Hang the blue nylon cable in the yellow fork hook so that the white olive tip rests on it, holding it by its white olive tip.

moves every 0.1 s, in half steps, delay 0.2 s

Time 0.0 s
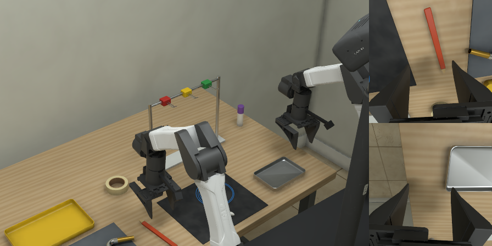C534 R606794653499600500418499443075 L483794567499600499417499443075

hold
L510498501500512500500
L524494502500530500495
L540490505500552500500
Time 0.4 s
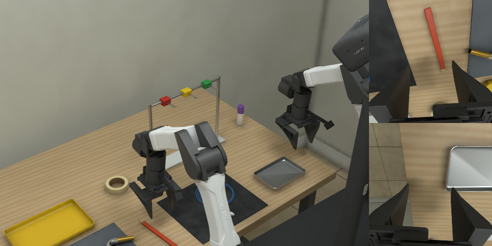C534 R606794653499600500418499443075 L483794567499600499416499445075

L553486512502572500500
L561486517504586500500
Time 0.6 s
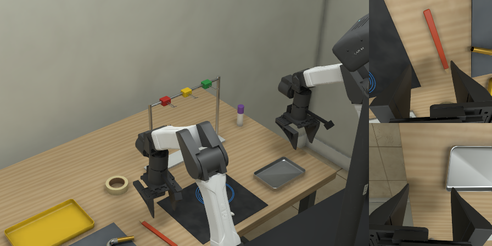C534 R606794653499600500418499443075 L486794567500600499409499459070

L565486517504590500495
L565488515502590500500
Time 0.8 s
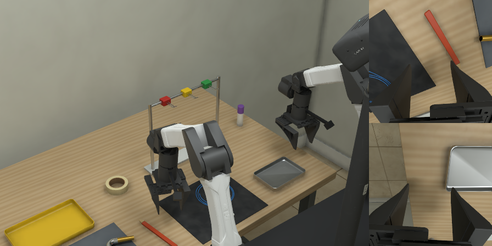C534 R606794653499600500418499443075 L492793569500600500401500486070

L565492513502590500500
L567494514500590500500
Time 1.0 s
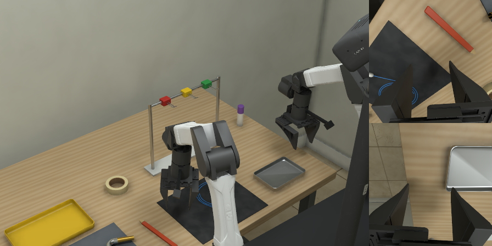C534 R606794653499600500418499443075 L498792571500600500401500517065

L567494514500590500495
L565496515502588500500
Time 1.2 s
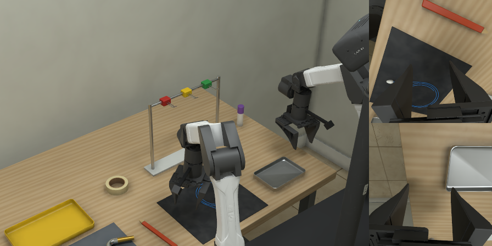C534 R606794653499600500418499443075 L504792572500600500411500546065

L565500512502590500500
L563502511502590500500
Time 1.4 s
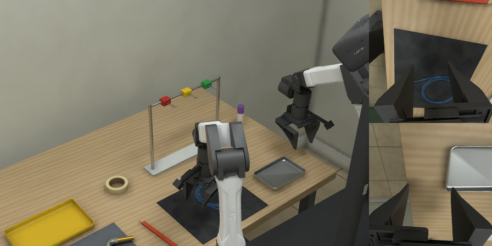C534 R606794653499600500418499443075 L511791574500600500429500570060

L563502511500590500495
L563504513500590500500
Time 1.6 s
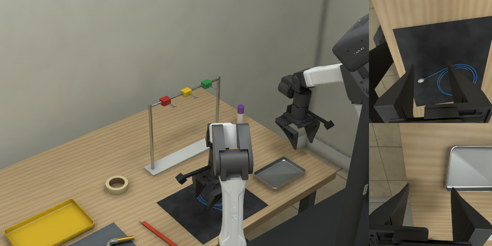C534 R606794653499600500418499443075 L517792575500600500453500588060

L563508513502590500500
L563514511502590500500
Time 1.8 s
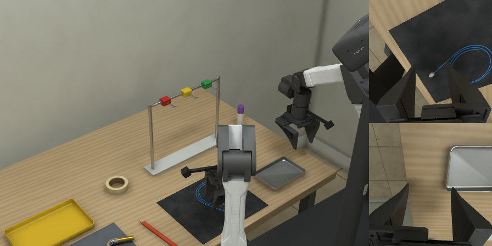C534 R606794653499600500418499443075 L523793576501600500482500598055

L563516511502588500495
L555522511500580500500
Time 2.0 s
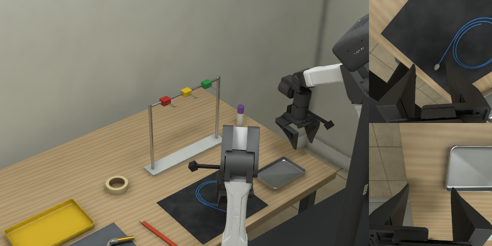C534 R606794653499600500418499443075 L529794578500600500512500599055

L540526505498562500500
L524524500496540500500
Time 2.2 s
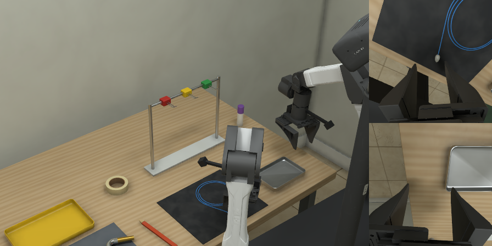C534 R606794653499600500418499443075 L534796579500600500539500592050

hold
hold
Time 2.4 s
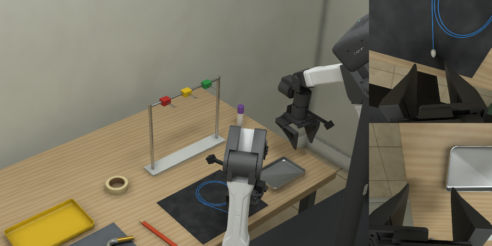C534 R606794653499600500418499443075 L537798580501600500553500585050

hold
L496534500498498502493
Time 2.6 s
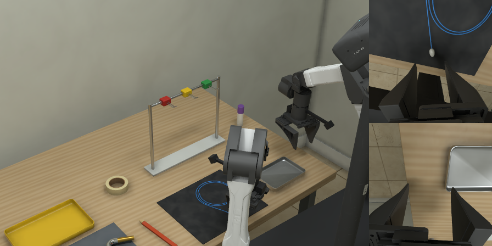C534 R606794653499600500418499443075 L537798580501600499555500584050

L492556505498496504487
L492562503498496504500
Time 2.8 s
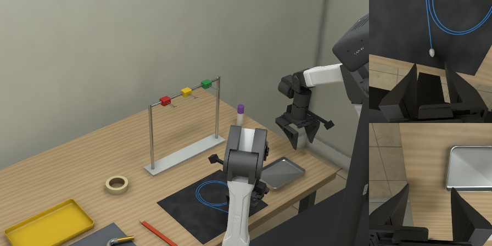C534 R606794653499600500418499443075 L537799580500600500554500584046

L496550500498496502493
L496538498
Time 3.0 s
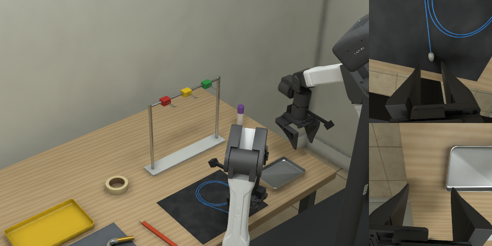C534 R606794653499600500418499443075 L536805581499600499553501585037

L498532496
hold
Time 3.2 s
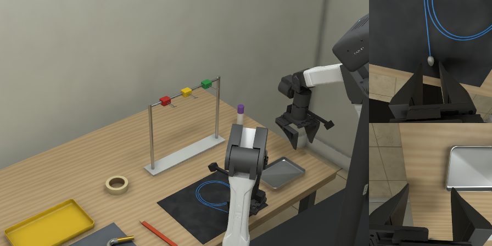C534 R606794653499600500418499443075 L537808581499600499552501585030

hold
hold
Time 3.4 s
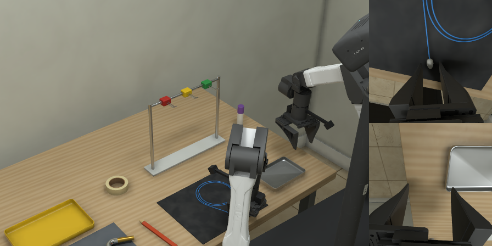C534 R606794653499600500418499443075 L537810581499600499552501585030

L496506504500500502494
L493504509
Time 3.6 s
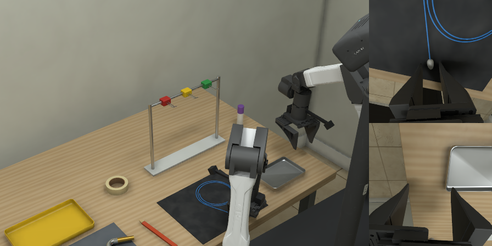C534 R606794653499600500418499443075 L537810581499600499552501585030

L493504511500500500494
hold
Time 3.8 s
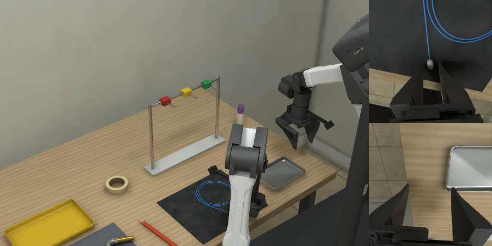C534 R606794653499600500418499443075 L536810581499600499552501585024

L495500508
hold
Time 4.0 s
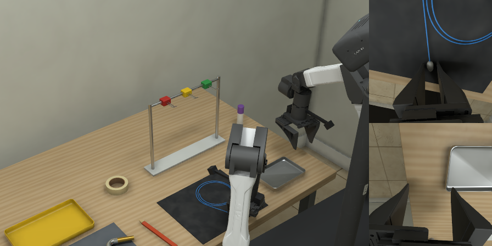C534 R606794653499600500418499443075 L536811582499600499552501585022

L498500506500500500494
hold
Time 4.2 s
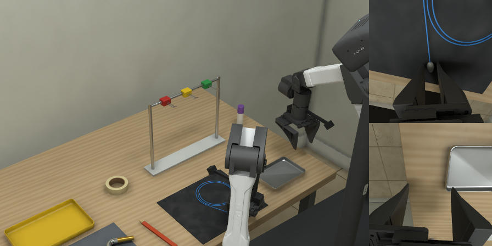C534 R606794653499600500418499443075 L536811582499600499552501585022

L499500506500500500494
hold
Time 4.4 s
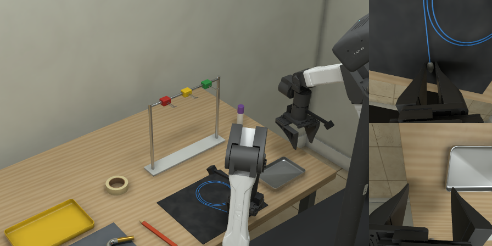C534 R606794653499600500418499443075 L536810582499600499552501585016

L499502506502500500497
hold
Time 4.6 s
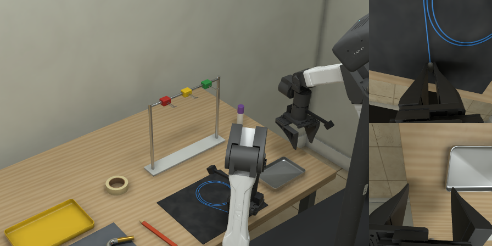C534 R606794653499600500418499443075 L536810582499600499552501585011

L498502504500500500497
hold
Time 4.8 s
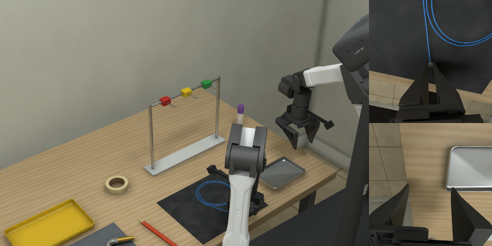C534 R606794653499600500418499443075 L536810583499600500552500585011

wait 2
L501474506504500502500
L503446510508496505500
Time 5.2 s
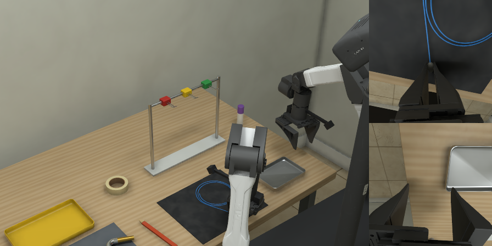C534 R606794653499600500418499443075 L536810582499600500552501585011

L498420518521474510500
L498406528533448515500
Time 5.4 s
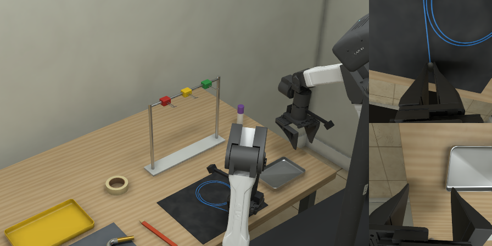C534 R606794653499600500418499443075 L536807582498600500551501586011

L497404534541428513500
L495408540545420512500
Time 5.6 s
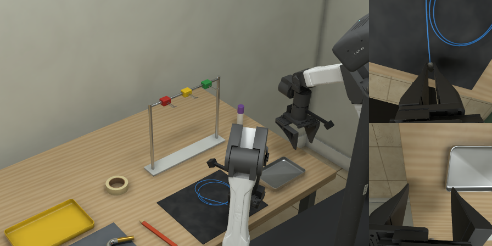C534 R606794653499600500418499443075 L535799584492599509537495593011

L491418539546420508500
L489424541548420504500
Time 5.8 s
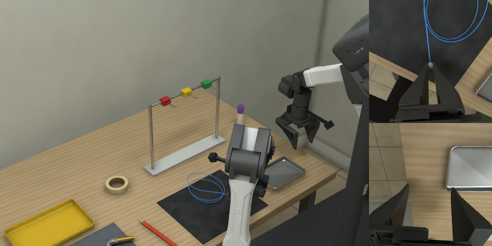C534 R606794653499600500418499443075 L535791588485597520512482598011

L484426549552422498500
L481426555557422493500
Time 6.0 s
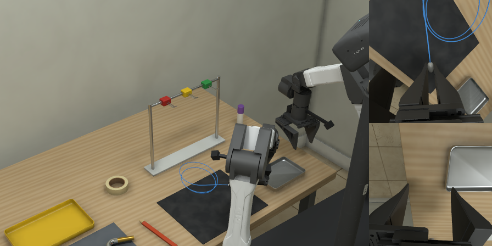C534 R606794653499600500418499443075 L534784592477593530486467593011

L483430559559426489500
L481434559561430487500
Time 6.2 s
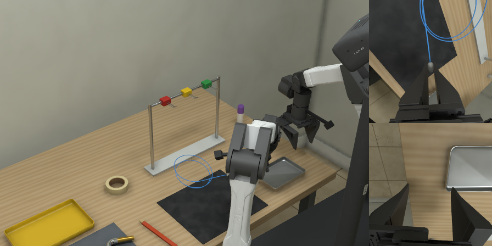C534 R606794653499600500418499443075 L532777597470587540462451578011

L479434560564432483500
L479432560568436480500
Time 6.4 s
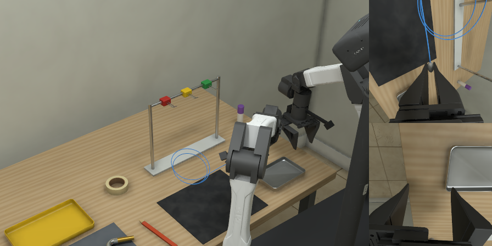C534 R606794653499600500418499443075 L531770602463579548443440556011

L479424562572440476500
L477418562575444472500
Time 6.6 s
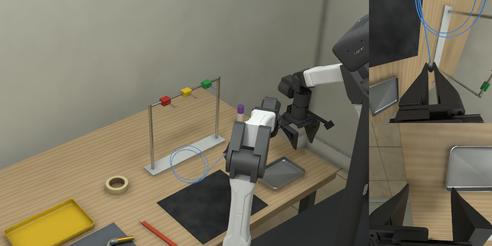C534 R606794653499600500418499443075 L529764607457571556430435528011

L477418560577450470500
L475424560579454468500
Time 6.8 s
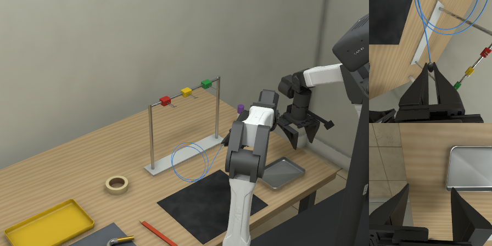C534 R606794653499600500418499443075 L527758613452561563421438499011

L473428558581458465500
L469432558581462465500
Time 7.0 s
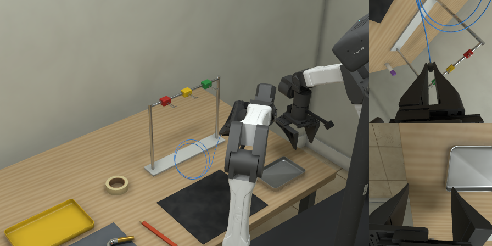C534 R606794653499600500418499443075 L526752619447550569417450473011

L467446561577470468500
L466454567570478474500
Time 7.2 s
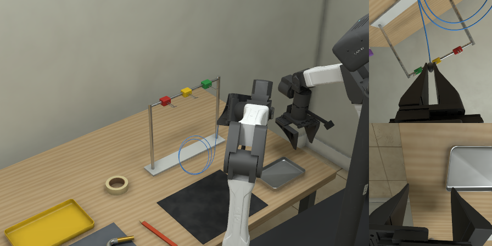C534 R606794653499600500418499443075 L523747625444537574417471452011

L468452568557488491500
L470454568542496508500
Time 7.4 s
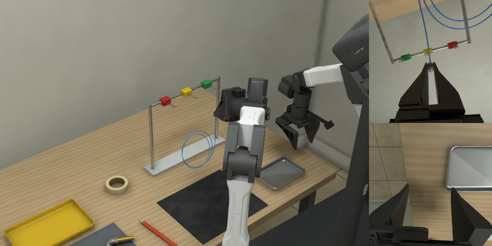C534 R606794653499600500418499443075 L521742632441525577419492441011

L473474554523500516500
L475490540511500513500
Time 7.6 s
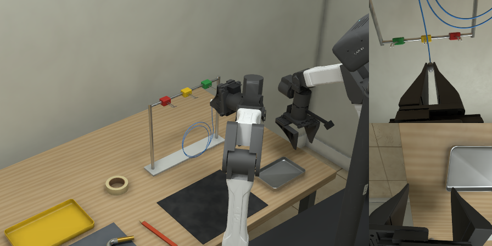C534 R606794653499600500418499443075 L518736638440511579420502439011

L484494525
L491490515506500502500
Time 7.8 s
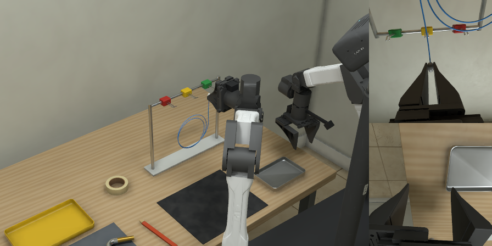C534 R606794653499600500418499443075 L516735642440506580420500440011

hold
hold
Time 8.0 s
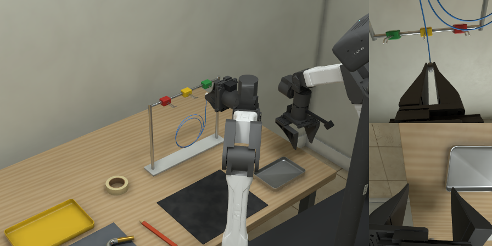C534 R606794653499600500418499443075 L515735643440505580420499439011

hold
L498498506
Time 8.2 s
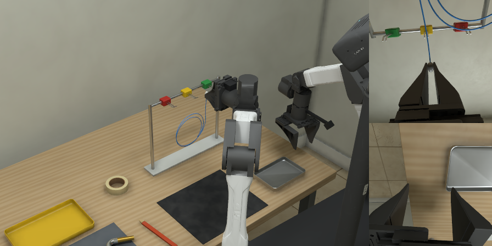C534 R606794653499600500418499443075 L515735643440504580420500440011

L495502512
L490512525500500500500
L485520535498502498500
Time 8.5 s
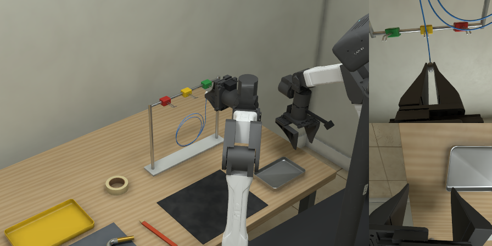C534 R606794653499600500418499443075 L515735643440504580420500440011

L479524540496502498500
L477522538496502500500
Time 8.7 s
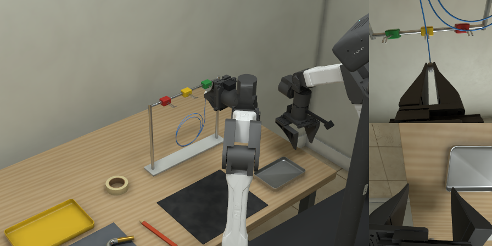C534 R606794653499600500418499443075 L514736646440504580420500440011

L477516534
L482512527498500500500
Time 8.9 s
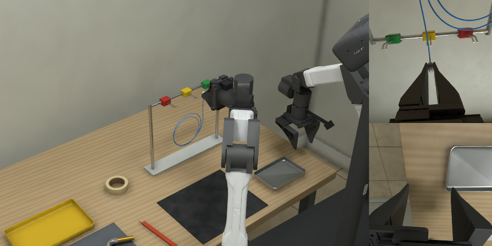C534 R606794653499600500418499443075 L512738649440505580420500440011

L484508523
L489508517
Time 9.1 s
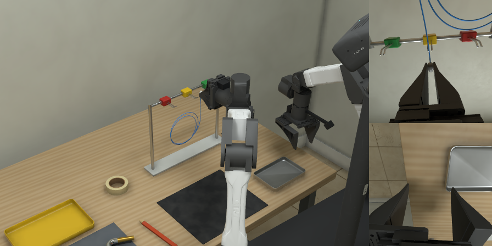C534 R606794653499600500418499443075 L510739652440506580420500440011

hold
hold
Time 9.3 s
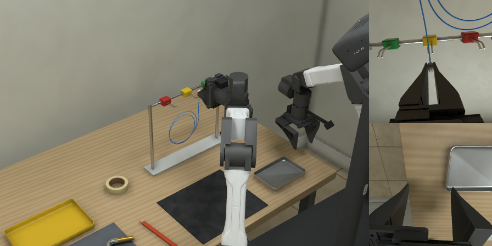C534 R606794653499600500418499443075 L509739653440506580420500440011

hold
L493508507
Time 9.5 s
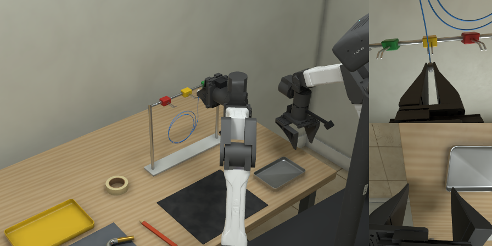C534 R606794653499600500418499443075 L509739653440506580420500440011

L487508513
L482510519
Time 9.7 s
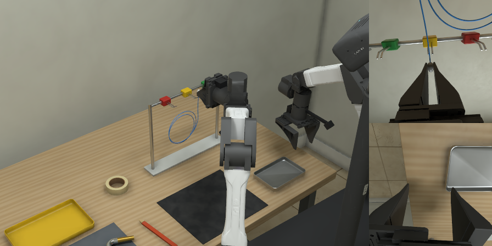C534 R606794653499600500418499443075 L509739653440506580420500440011

L478510524498500502500
L480514526
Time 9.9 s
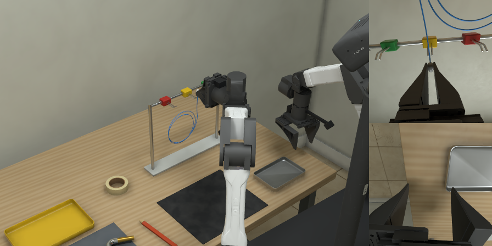C534 R606794653499600500418499443075 L507739655440506580420500440011

L480518526
L484528519
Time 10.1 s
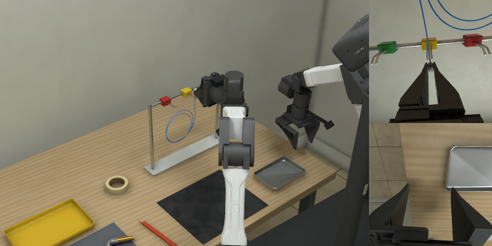C534 R606794653499600500418499443075 L506740657440505580420499440011

L489534511
L493530507498502500500
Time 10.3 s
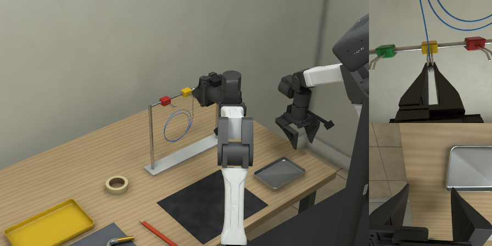C534 R606794653499600500418499443075 L504742659440506580420499440011

L496526504
hold
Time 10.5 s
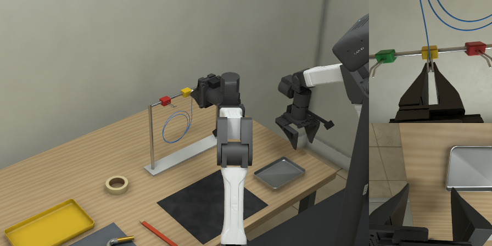C534 R606794653499600500418499443075 L504743659440505580420499440011

L498524502
hold
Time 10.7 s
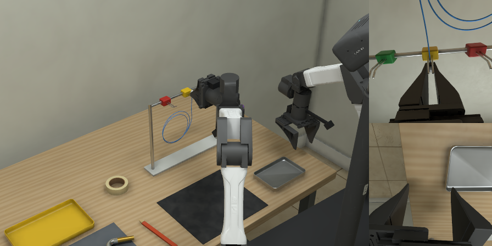C534 R606794653499600500418499443075 L504744659441505580420499440011

hold
L496520502496500500534
hold
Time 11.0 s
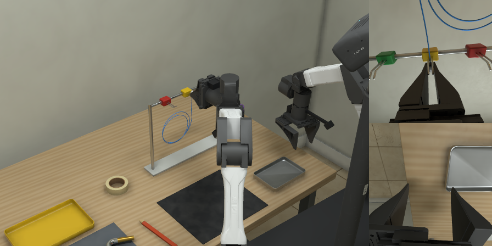C534 R606794653499600500418499443075 L504744659441505580420499440011

hold
hold
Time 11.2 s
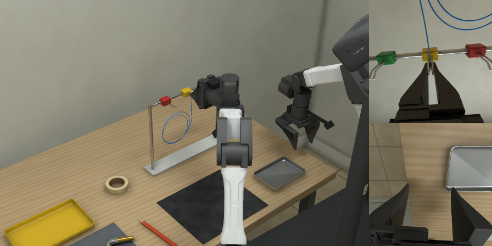C534 R606794653499600500418499443075 L504744659440505580420499440030

L500518500498500500530
L513504487500500500500
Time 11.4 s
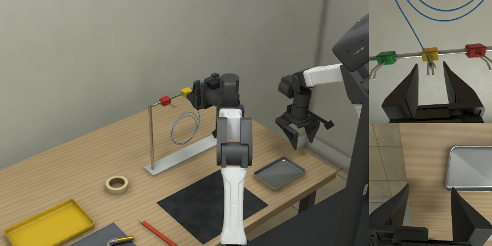C534 R606794653499600500418499443075 L504744659440505580420499440045

L527492470502500500500
L538484451
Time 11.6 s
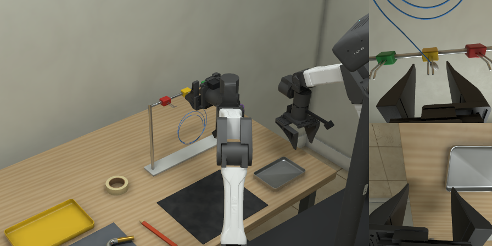C534 R606794653499600500418499443075 L504744659441505580420500441074

L549474442
L552464436
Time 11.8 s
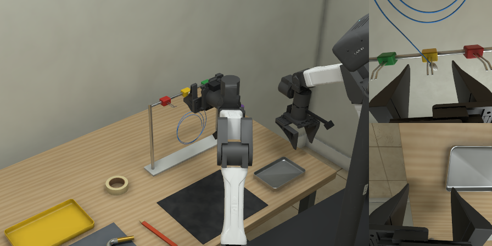C534 R606794653499600500418499443075 L507745656440506580420499440075

L548462436508500499500
L537468445
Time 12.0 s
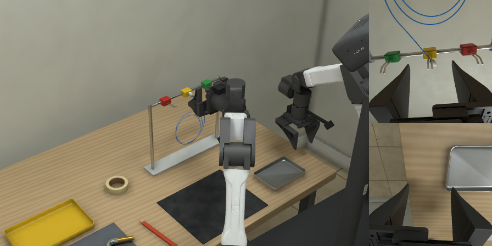C534 R606794653499600500418499443075 L511745651441507580419498441075

L526478458
L514488475
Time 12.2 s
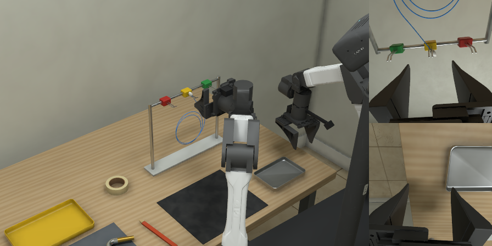C534 R606794653499600500418499443075 L516742645441505581419499441075

hold
hold
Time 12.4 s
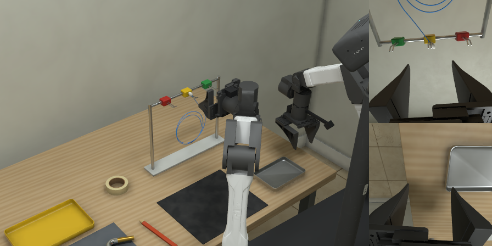C534 R606794653499600500418499443075 L518740642441505581419500441075

hold
hold
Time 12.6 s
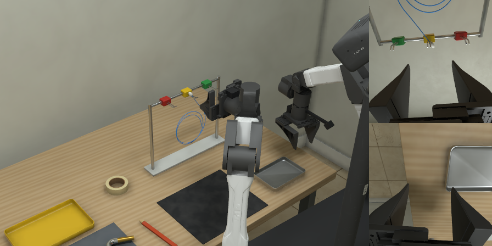C534 R606794653499600500418499443075 L518741641441505580419499441075

hold
hold
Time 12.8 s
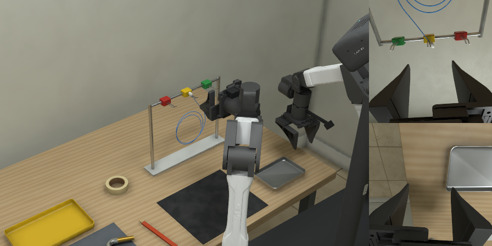C534 R606794653499600500418499443075 L518741641441505580419499441075

hold
hold
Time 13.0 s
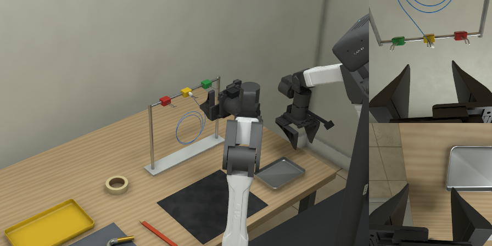C534 R606794653499600500418499443075 L518741641441505580419499441075

hold
hold
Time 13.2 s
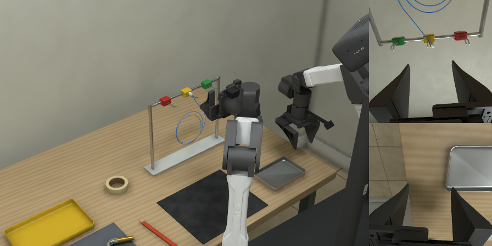C534 R606794653499600500418499443075 L518741641441505580419499441075

hold
hold
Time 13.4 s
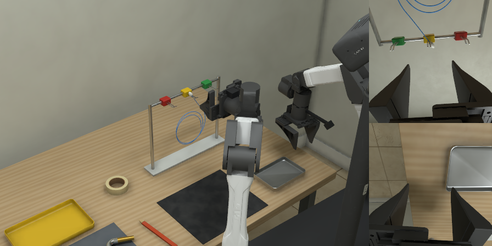C534 R606794653499600500418499443075 L518741641441505580419499441075

done
